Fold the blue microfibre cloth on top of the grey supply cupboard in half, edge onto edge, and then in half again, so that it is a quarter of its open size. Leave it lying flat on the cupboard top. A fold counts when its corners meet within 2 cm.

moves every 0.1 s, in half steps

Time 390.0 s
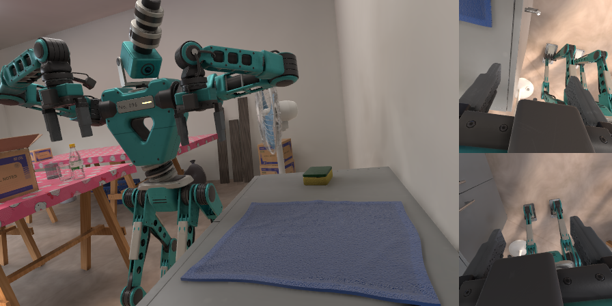C508 R396503440500600500406500533094e336460480 L480518438500600500406500533094e544477473

hold
hold
L502502493
L504504483500500503500
L506508473501500504500
L511512464502500506500
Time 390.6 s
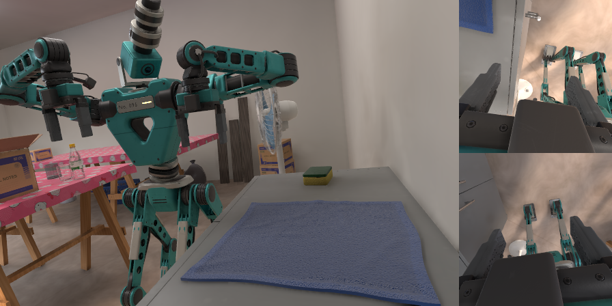C508 R396503440500600500406500533094e336460480 L481520434498600501406498533094e543477473

L517516456502502506500
L524520449501502507500e501512499
L533526441501500507500e501516499
Re499502499 L542530439500498506500e501516499
L552534438e500510500
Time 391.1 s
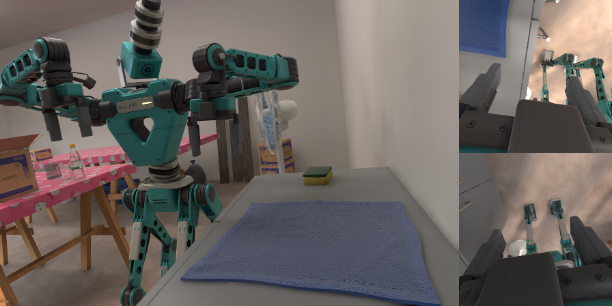C508 R396503439500600500406500533094e336460480 L490526419492600502406492533094e543480472

L566544439499500501500e503510500
L573546443497500500500e504512502
L577544451e504512502
L583544458496498496500e504510504
Re499500499 L584544465498498494500e502510506
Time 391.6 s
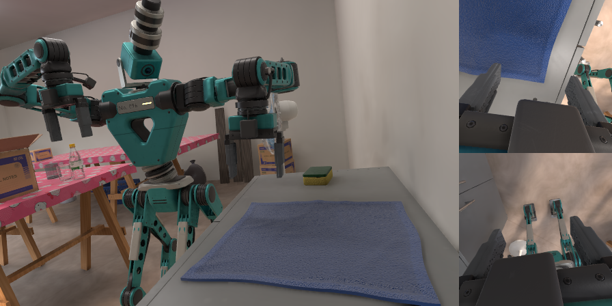C508 R396503439500600500406500533094e336461480 L511539405493600500406493533094e544482473

L582540475499500493500e501508504
L576536483499500493500e501506504
L564528488498500491500e501504504
L553522493499500493500e501502504
L539516495499500496500e501502501
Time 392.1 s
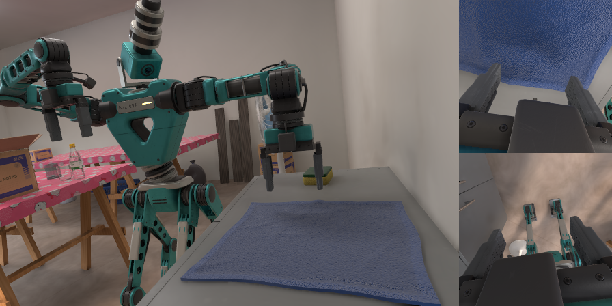C508 R396503440500600500406500533094e336461480 L529547402499600500406499533094e544484474

Re499492501 L523510499500500497500e501504501
L508504501
hold
L499498499
hold
L500500500
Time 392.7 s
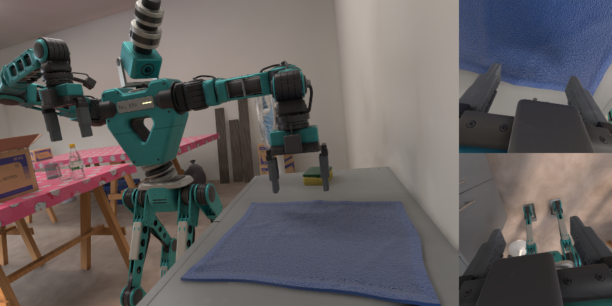C508 R396503440500600500406500533094e336460480 L531548402500600500406500533094e544484474

L500514500
L500530500
L500538500
L501542501
L501540501
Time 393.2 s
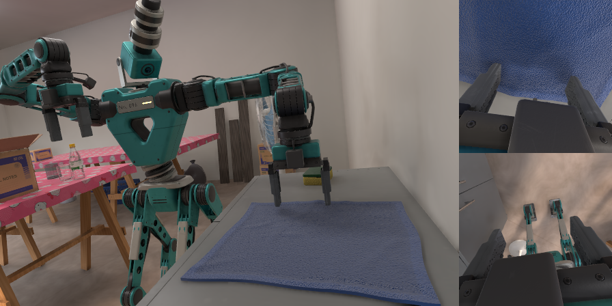C508 R396503440500600500406500533094e336460480 L531557402500600500406500533094e543485473

L501534501
L500520500
hold
hold
L500512521500498500500
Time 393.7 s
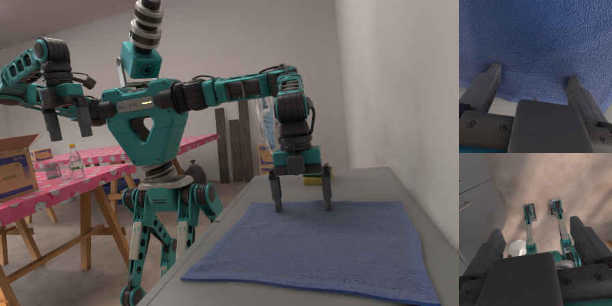C508 R396503440500600500406500533094e336460480 L531559402500600499406500533094e543486472

L503510543500494500500
L506510567503492500500
L507508577503490500500
L506508583503488500500
L505506581503488500500
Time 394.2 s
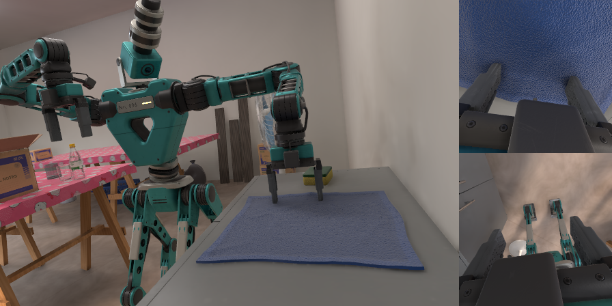C508 R396503440500600500406500533094e336460480 L532559420500600499403500524094e549482486

L506506570503490500500
L504506553503494500500
L502504530
L501506513503498500500
hold
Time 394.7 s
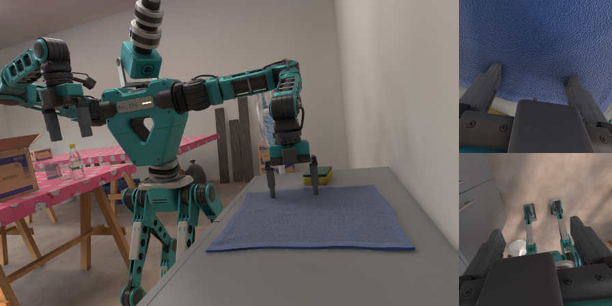C508 R396503440500600500406500533094e336460480 L532559428500600499402500520094e551479496

hold
L500482500
L495460494501498499492
L476454470501492499495
L458462449501484499489
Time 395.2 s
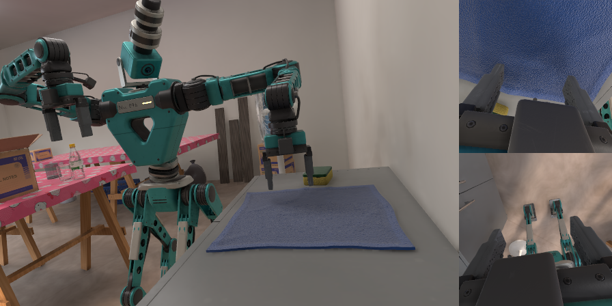C508 R396503440500600500406500533094e336460480 L529551424500600500401500516086e550479494

L443480436500478497500
L438494430500474497489
L433500428499474499500
L433500428499474499493
L435500427500474497500
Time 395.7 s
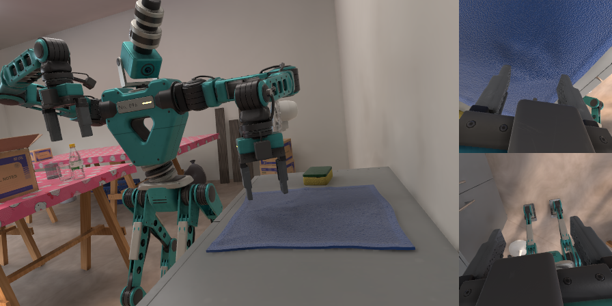C508 R396503440500600500406500533094e336460480 L512549405502600501400502492068e543485473

L435500427500474497493
L433500428499474499500
L435500427499474499493e436508425
L435500427499474499500e430508431
L436498428499474499494e423508432
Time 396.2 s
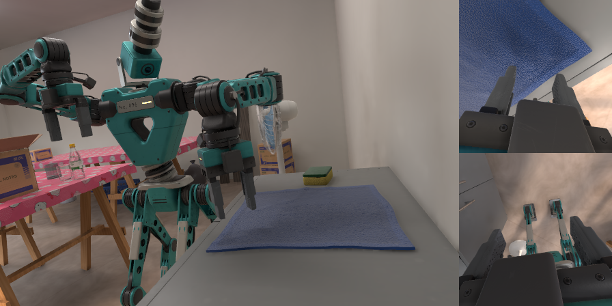C508 R396503439500600500406500533094e336459480 L494549384503600502406504467049e527490451

L437502432500476497500
L441500437499478499500
L455500452499482499500
L475500469499488499500
L490500485
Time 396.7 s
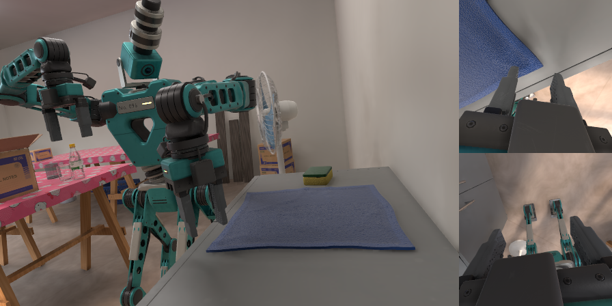C508 R396503439500600500406500533094e336460480 L482549371505600503413506452048e507491438

L496500496499500501497
hold
hold
hold
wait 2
L501520499
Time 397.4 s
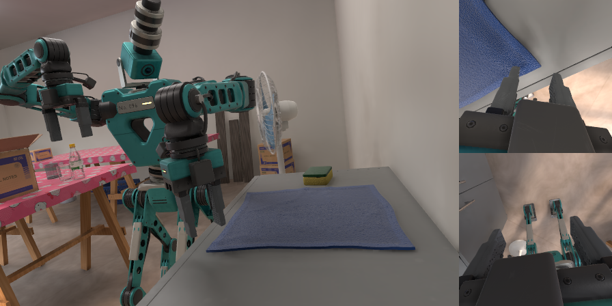C508 R396503440500600500406500533094e336460480 L482549371504600502412505452045e507491438

L503540497
L503548497
L501542499500498500486
L504524502
L505508503500500500472
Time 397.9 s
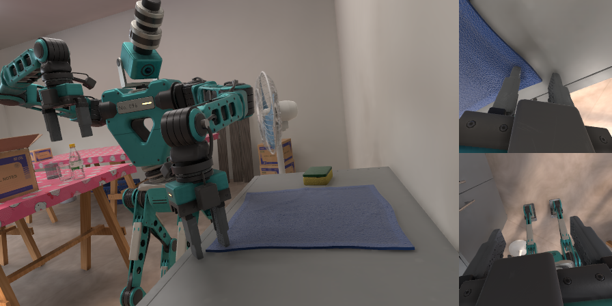C508 R396503440500600500406500533094e336460480 L483559371504600503413505451037e505495438

L508504503
L511502506500500500490
L512504508500500500490
L515504508500500500492
L514502506500500500491
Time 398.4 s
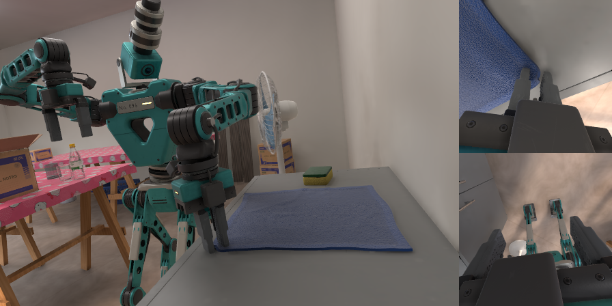C508 R396503440500600500406500533094e336460480 L485559372504600502413505452016e508495439

L510502505500500500492
L504504502
L504504502501500499495
hold
L500504500
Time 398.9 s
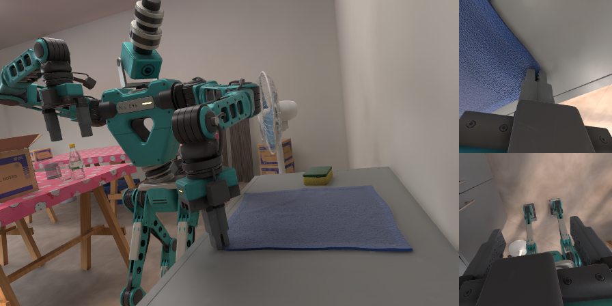C508 R396503440500600500406500533094e336460480 L486559373505600503413505451004e510495440

L500504500500500500500
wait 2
L509482510499494501500
L519460521498486504500
L529436530497480505500e556472530
L532420539497476505500e560464535
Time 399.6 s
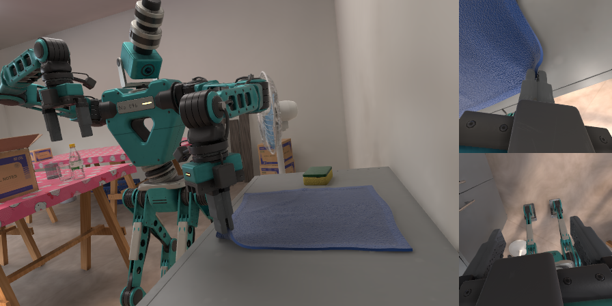C508 R396503439500600500406500533094e336460480 L490551377502600501417503444003e517492444

L534414545498472504500
L534418547500470503500
L531426550501470501500
L528434556500468500500
L525452561500466500500
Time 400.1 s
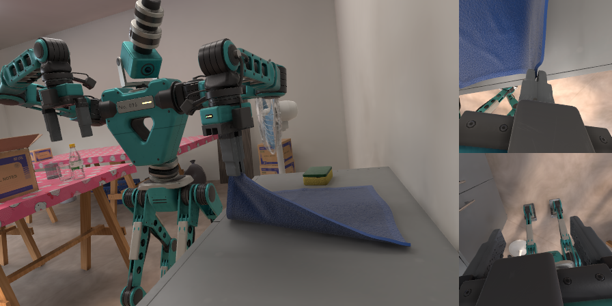C508 R396503440500600500406500533094e336460480 L499529390500600499436500423003e532485456

L522466566501466501500
L517484568503466500500
L510498569503466500500
L504512568500466500500
L500522567500466500500
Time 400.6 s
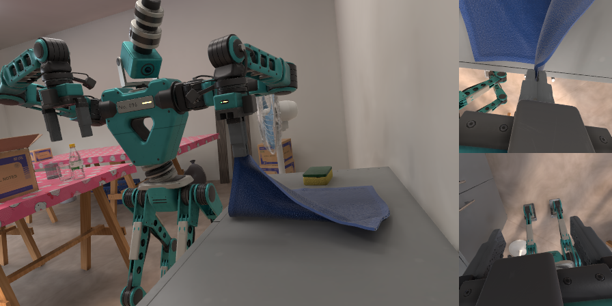C508 R396503439500600500406500533094e336460480 L502526409500600499464499407003e542483470

L498524558501470501500
L496522547501476501500
L497514527501486501500
L499504508
hold
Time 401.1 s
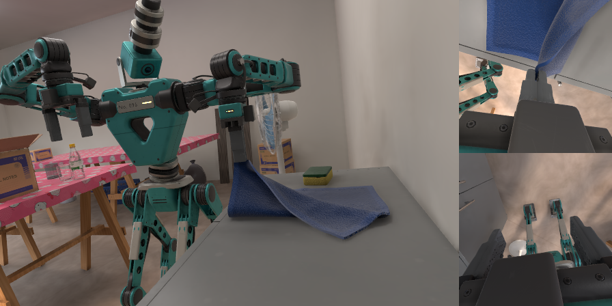C508 R396503440500600500406500533094e336460480 L502530419500600500481500402003e546482478

hold
hold
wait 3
L504510520500488500500
L510520542500476500500
L514528555500470500500
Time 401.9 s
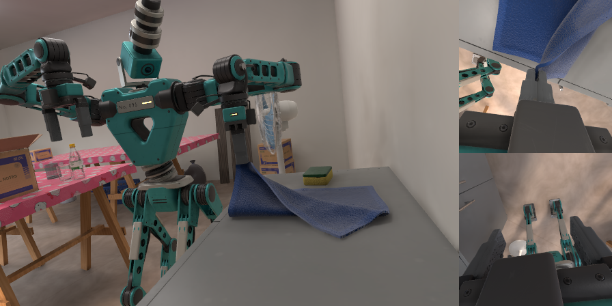C508 R396503440500600500406500533094e336460480 L503533425500600500492499400003e547482482

L514534555501468499500
L513542550501466499500e513494545
L510550542500466500500e510500539
L507556532499468501500
L507556523500472500500
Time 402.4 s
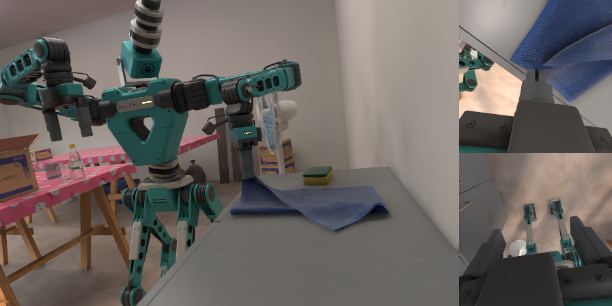C508 R396503440500600500406500533094e336459480 L506545436500600500521500402003e550480494

L505554514500478500500
L502546509500482500500
L501526504
hold
hold
hold
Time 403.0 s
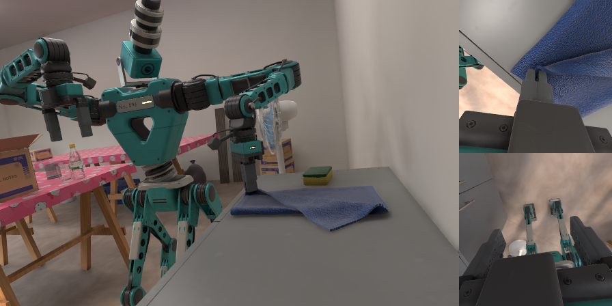C508 R396503440500600500406500533094e336459480 L506554438500600500533500406003e550480494

hold
L500500500500500500521
hold
hold
hold
hold
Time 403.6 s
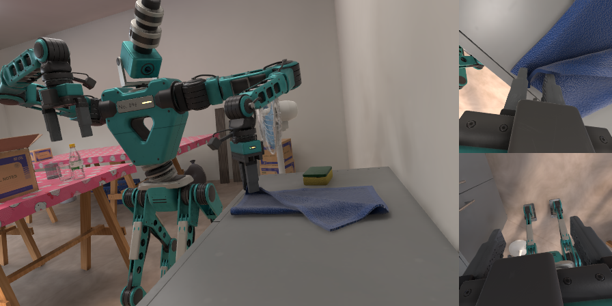C508 R396503440500600500406500533094e336459480 L506554438500600500533500406024e550480494

hold
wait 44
L500496500500500500508
L503472503
L507448502500500500516
L517440483501506499500
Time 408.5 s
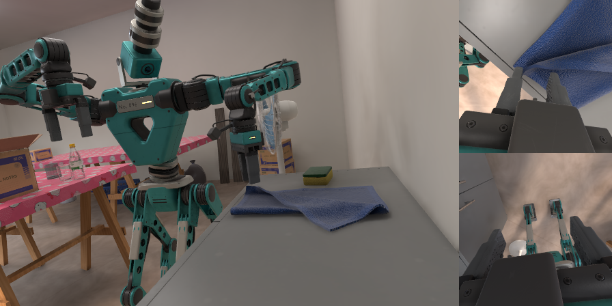C508 R396503440500600500406500533094e336459480 L508547438500600500532500405040e551479496

L527450458501516499505
L535476428502526496500
L539500409503530495500
L543510401503532495500
L543512398502534496500
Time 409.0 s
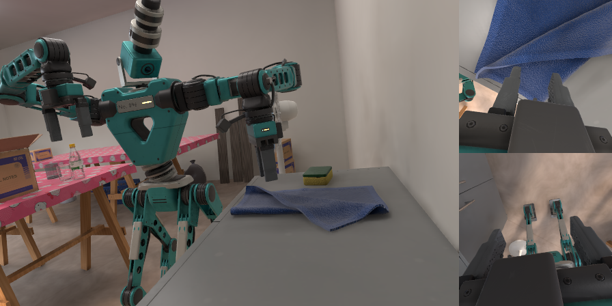C508 R396503439500600500406500533094e336459480 L518543416504600502507502400042e548482483

L543512398500534494500
L543514398500534494503
L543514398500534494500
L543512401500534494500
L543510403499532493500
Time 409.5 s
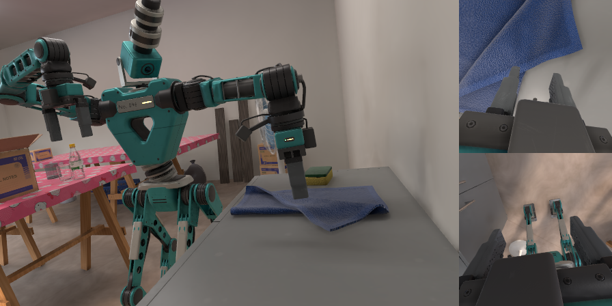C508 R396503440500600500406500533094e336459480 L530546389508600502475504403045e537487463

L539510409499530493500
L531508427500524494500
L523506448499518496500
L513504470499510496500
hold
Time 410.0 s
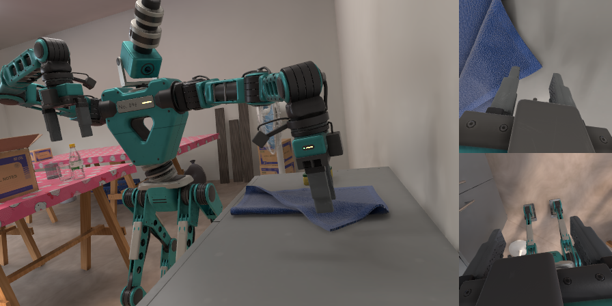C508 R396503440500600500406500533094e336459480 L536548374511599501460506409045e522489447

hold
hold
hold
L501514499
L501528499
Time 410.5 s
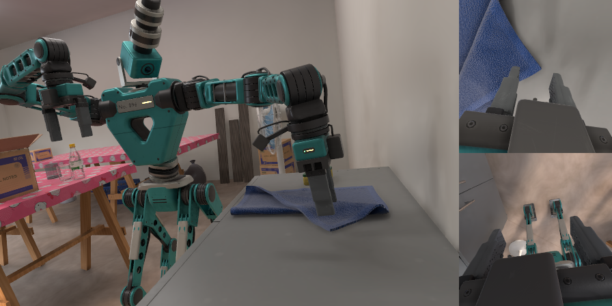C508 R396503440500600500406500533094e336459480 L536550374512599501460506409045e522490447

L501536499e496506498
L501536499499498499500e496506498
L501532499
L500530500499500499486
L503520503499500499500
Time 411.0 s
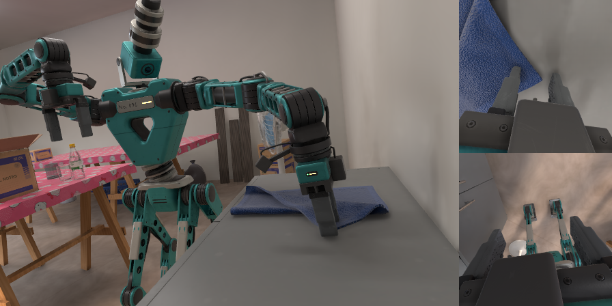C508 R396503440500600500406500533094e336460480 L536559374513599500461505408038e520493446

L502506506500500500474
L505502509500500500500
L505502512500500500490
L506502513500500500492
L508502515500500500493
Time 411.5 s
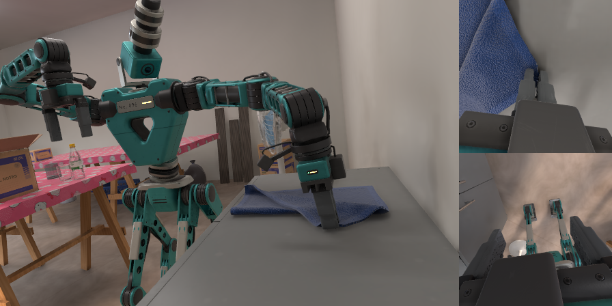C508 R396503440500600500406500533094e336460480 L538558377513599500461506408008e524492449

L505504512
L504502507
hold
L503498503
L504480510
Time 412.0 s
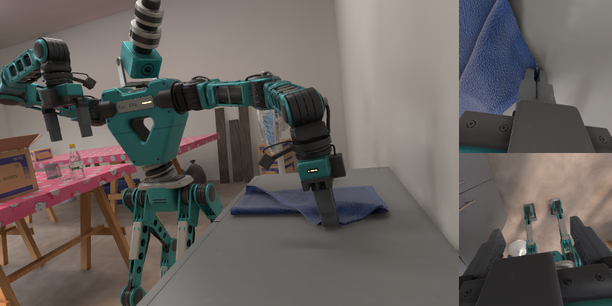C508 R396503439500600500406500533094e336460480 L538558379513599500461505408006e526492451

L506462516
L506454516
L505458514
L502476509
L501492504
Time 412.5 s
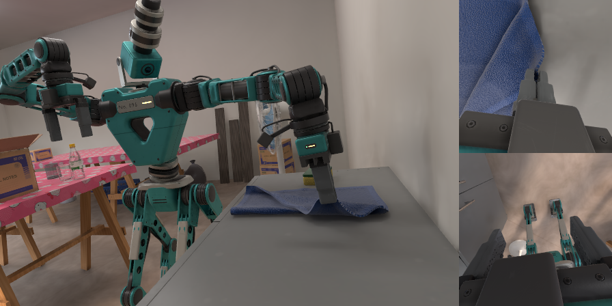C508 R396503440500600500406500533094e336460480 L540549382513599500461505408006e531488455

hold
hold
L511478509501506507500
L523456523500512516500
L537440539500518518500
L546434552502526517500
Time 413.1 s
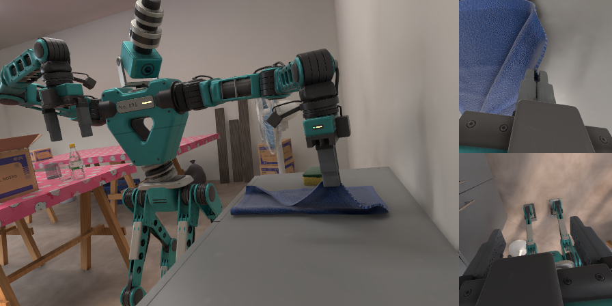C508 R396503440500600500406500533094e336460480 L544540387504600500453502412006e536486461

L558444566501530510500
L565464573501532504500
L569492575500534500500
L568520573501536499500
L565542571501534499500
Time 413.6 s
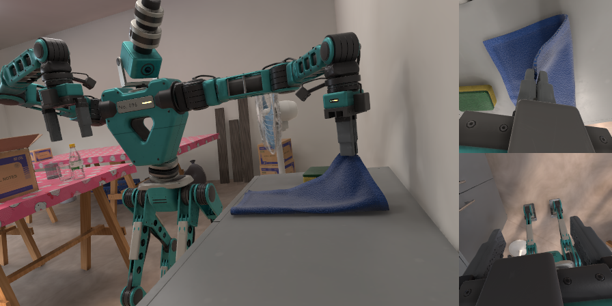C508 R396503440500600500406500533094e336460480 L562534407500600500428500431006e546483479

L557554562500530500500
L541564546500526500500
L527568530500520500500
L515562516500514500500
L509550510500508500500
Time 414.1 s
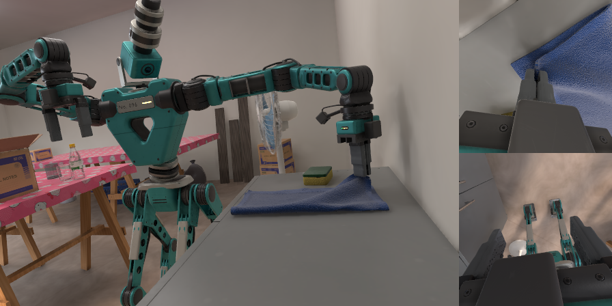C508 R396503439500600500406500533094e336460480 L572550418500600500415500448006e549481487

L504530504
hold
hold
hold
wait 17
L504500507
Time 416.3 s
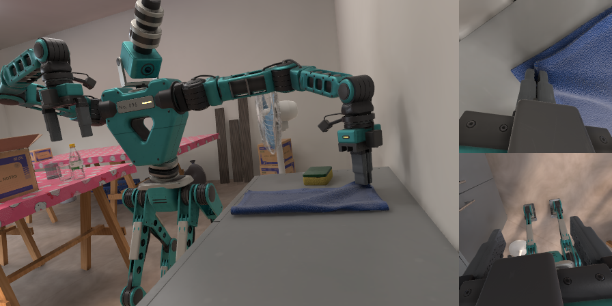C508 R396503440500600500406500533094e336460480 L572554418500600500414500449006e549481486

L505500514e506504513
L505500512
hold
L500500500
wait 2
L500500500500500500518
hold
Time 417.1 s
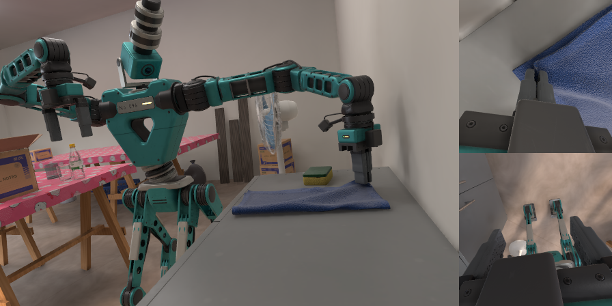C508 R396503439500600500406500533094e336460480 L573554420500600500414500449006e549482488

hold
hold
hold
hold
L501486501500500500508
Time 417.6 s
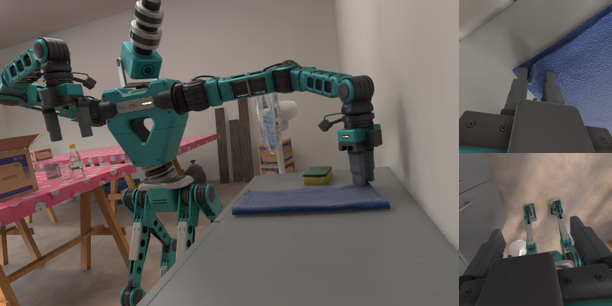C508 R396503440500600500406500533094e336460480 L573554420500600500414500449024e549482488

L504462502
L496446504500504500509
L480440507501510499500
L453456510502516496500
L422486508502524496500
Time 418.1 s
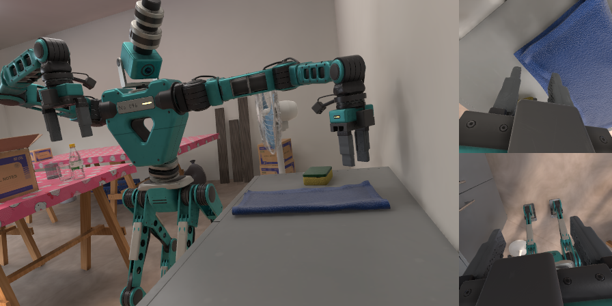C508 R396503440500600500406500533094e336460480 L568542422501600500411501455041e550480493

L405506507502530496500
L399512507500530497500e503502513
L399512507500530497503e501506504
L399512507502532496500
L399512507502532496500
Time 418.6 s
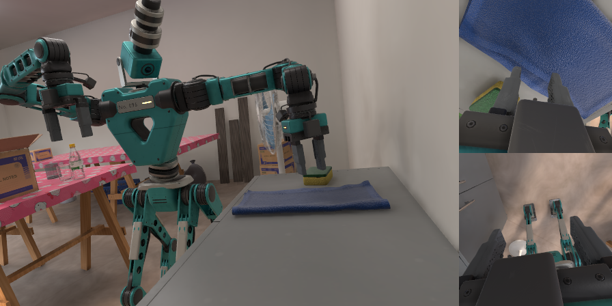C508 R396503440500600500406500533094e336460480 L541544424506600500402506483043e551480496

L399510507502530496500
L399512507502530496500
L399512507500530497500
L402510507500530497500
L405510507502530496503
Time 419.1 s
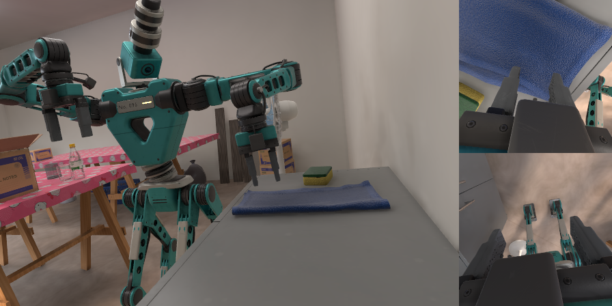C508 R396503440500600500406500533094e336460480 L513547425510599498401510512044e549481487

L419510505502524496500
L443508502500516497500
L469504504500510500500
L487500501
hold
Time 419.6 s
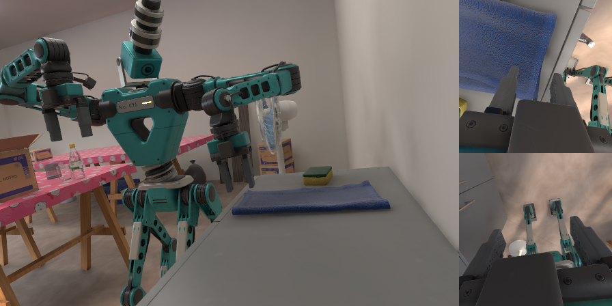C508 R396503440500600500406500533094e336460480 L500549426512599497404512526047e546484478

hold
hold
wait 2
L501520501
L501540501
L500546500
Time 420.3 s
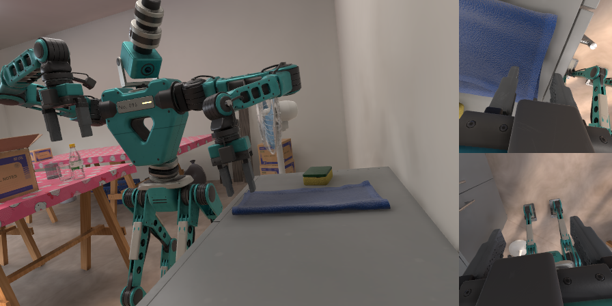C508 R396503440500600500406500533094e336460480 L500552426512599497404512526047e546484478

L501542499500500500485
L504526499
L507508499500500500470
L511500498
L513500497500500500469
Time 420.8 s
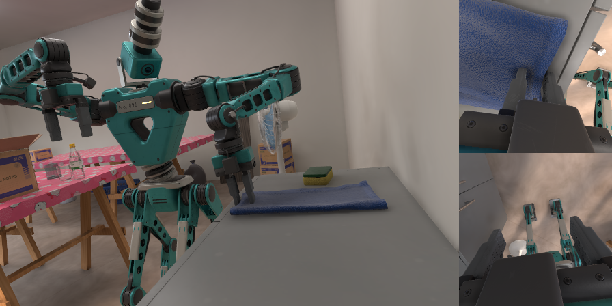C508 R396503440500600500406500533094e336460480 L502558425512599497404512526022e546485477

L513500497
L513500497
L511502498
L510504499
L507502499
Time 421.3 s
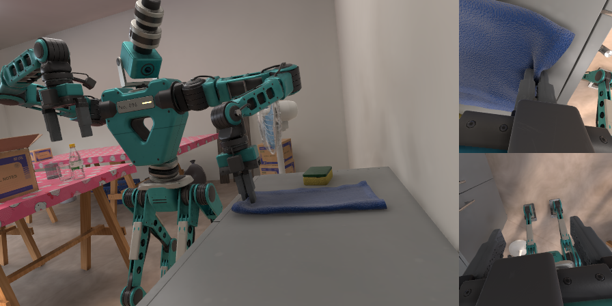C508 R396503440500600500406500533094e336460480 L504558425512599497404512526008e546484479

L507498499
L516480497
L524458494
L526448493
L526452493
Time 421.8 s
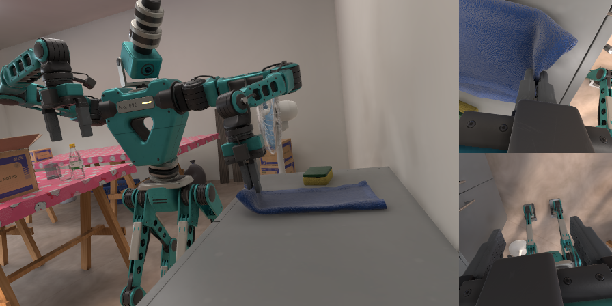C508 R396503440500600500406500533094e336460480 L509550424512599497404512526007e547482482

L516472497
hold
hold
hold
hold
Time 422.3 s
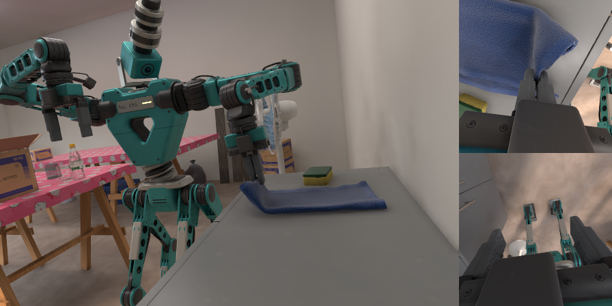C508 R396503440500600500406500533094e336460480 L511547423512599497404512525007e548482483

hold
L517482495501500501500
L538462488501500504500
L560450484500500506500e508498525
L576446480502500506500e509502522
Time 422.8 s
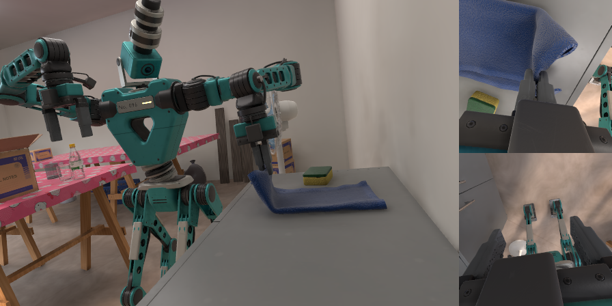C508 R396503440500600500406500533094e336460480 L519540421509600497404510526007e549481487

L586456477502500506500
L594470476501500507500
L596488476501500507500
L594502476502500506500
L576514478501500504500
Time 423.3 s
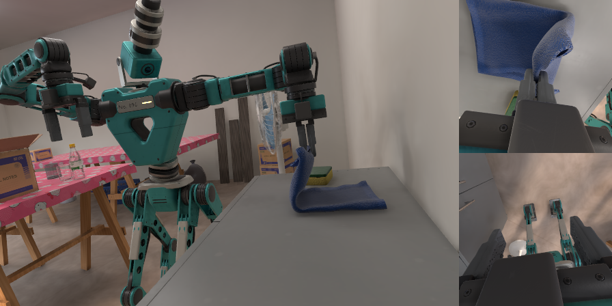C508 R396503440500600500406500533094e336460480 L544533415502600500403502526007e549481488

L553520485501500504500
L529514493
hold
hold
L499500499
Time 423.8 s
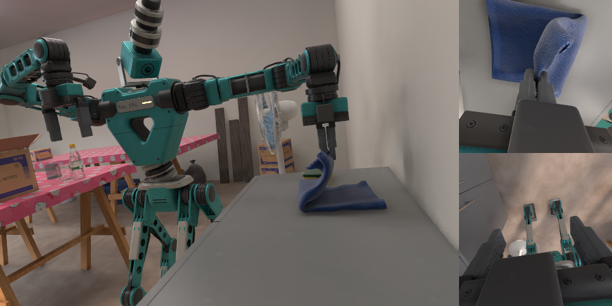C508 R396503440500600500406500533094e336460480 L551536413500600500403500526007e549481487

hold
hold
L513510497
L530520492
L548532487
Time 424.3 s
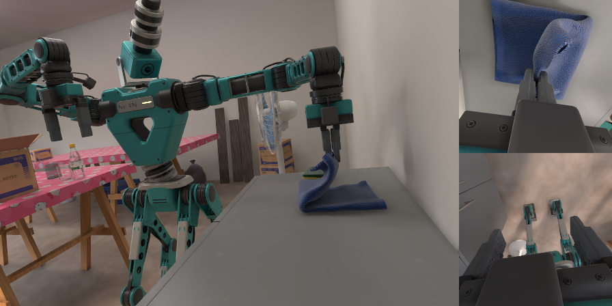C508 R396503440500600500406500533094e336460480 L554538412500600500403500526007e548481485

L556538485
L549542486
L536540489
L522538494
L513534497
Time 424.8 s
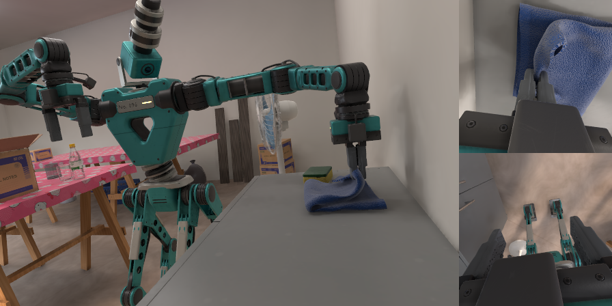C508 R396503440500600500406500533094e336460480 L566549409500600500403500526007e546483479

L506520498
L500506500
L499500501
hold
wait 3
L500500500500500500517
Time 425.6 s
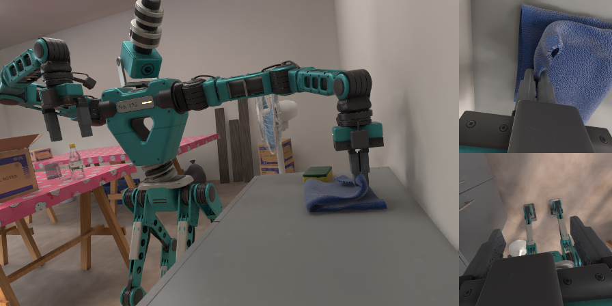C508 R396503440500600500406500533094e336460480 L566551409500600500403500526007e546484478

hold
hold
hold
L500496500500500500510
L500478500
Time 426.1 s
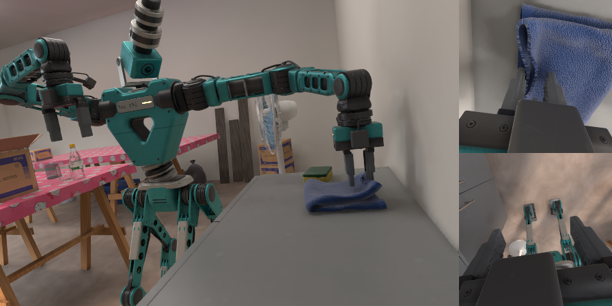C508 R396503440500600500406500533094e336460480 L566551409500600500403500526033e546484478

L496460496500500500512
L474460477
L451472460500500500507
L442494450
L446514454
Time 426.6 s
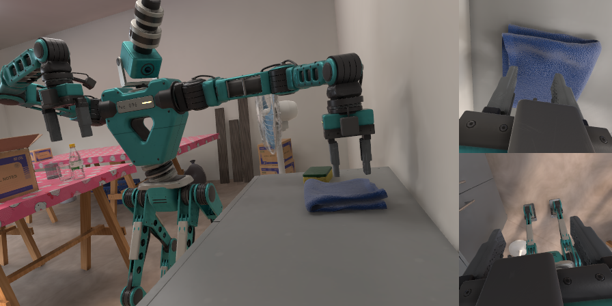C508 R396503440500600500406500533094e336460480 L558544401500600500403500526050e544484474

L464534468
L482546486
L493548495
L499540499
L500524500
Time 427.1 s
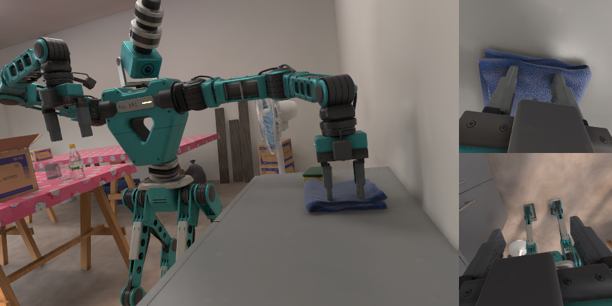C508 R396503439500600500406500533094e336460480 L553554397500600500403500526050e541487468

hold
hold
hold
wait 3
L500476500
L498448504500500500504
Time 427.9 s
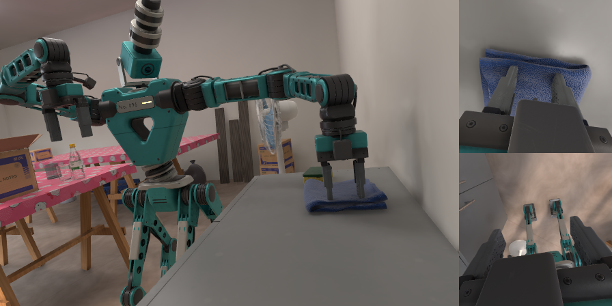C508 R396503439500600500406500533094e336460480 L553552397500600500403500526050e541487469

L486428523
L471422542500500500508
L458426558
L452436569501500501505
L450440574e523492565
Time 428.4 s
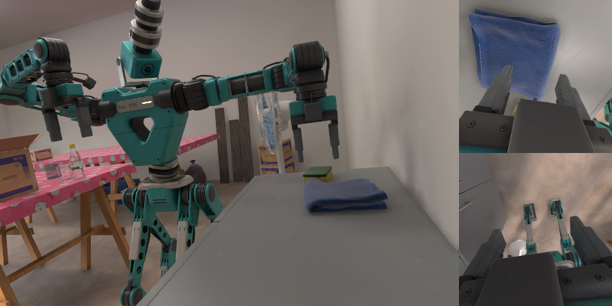C508 R396503439500600500406500533094e336460480 L543532411501600500403501526063e548481483

L449442572501500501505e519498558
L449442572e512496553
L452444569e511500549
L463458554e505500533
L474470537e504502523
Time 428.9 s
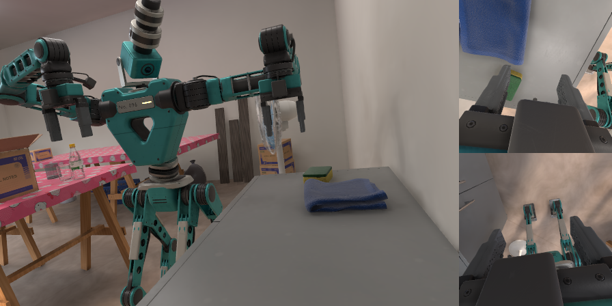C508 R396503440500600500406500533094e336460480 L531519428501600500403501526068e551481496

L485486519
L495494507501500501503
hold
L500500500500500500500
hold
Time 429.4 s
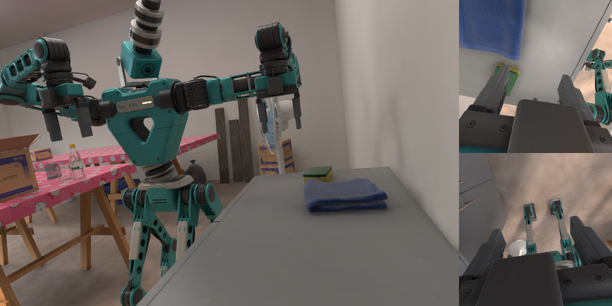C508 R396503440500600500406500533094e336460480 L530517430500600500403500526071e551481498

hold
hold
hold
hold
hold
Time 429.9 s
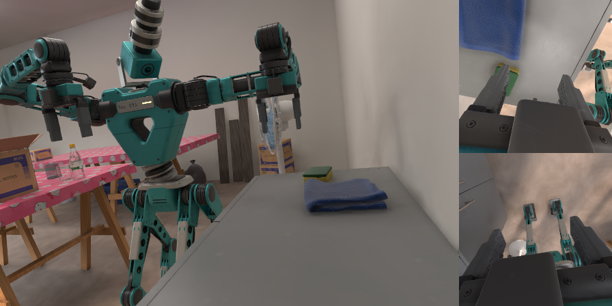C508 R396503440500600500406500533094e336460480 L530517430500600500403500526071e551481498

hold
hold
hold
hold
hold
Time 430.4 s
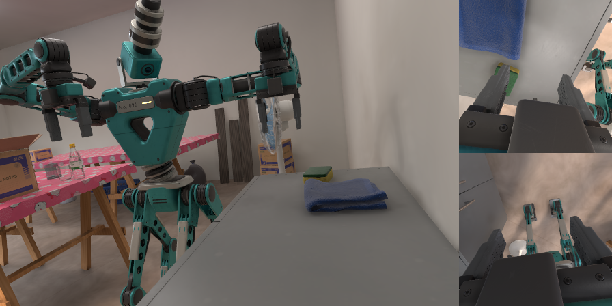C508 R396503440500600500406500533094e336460480 L530517430500600500403500526071e551481498

done
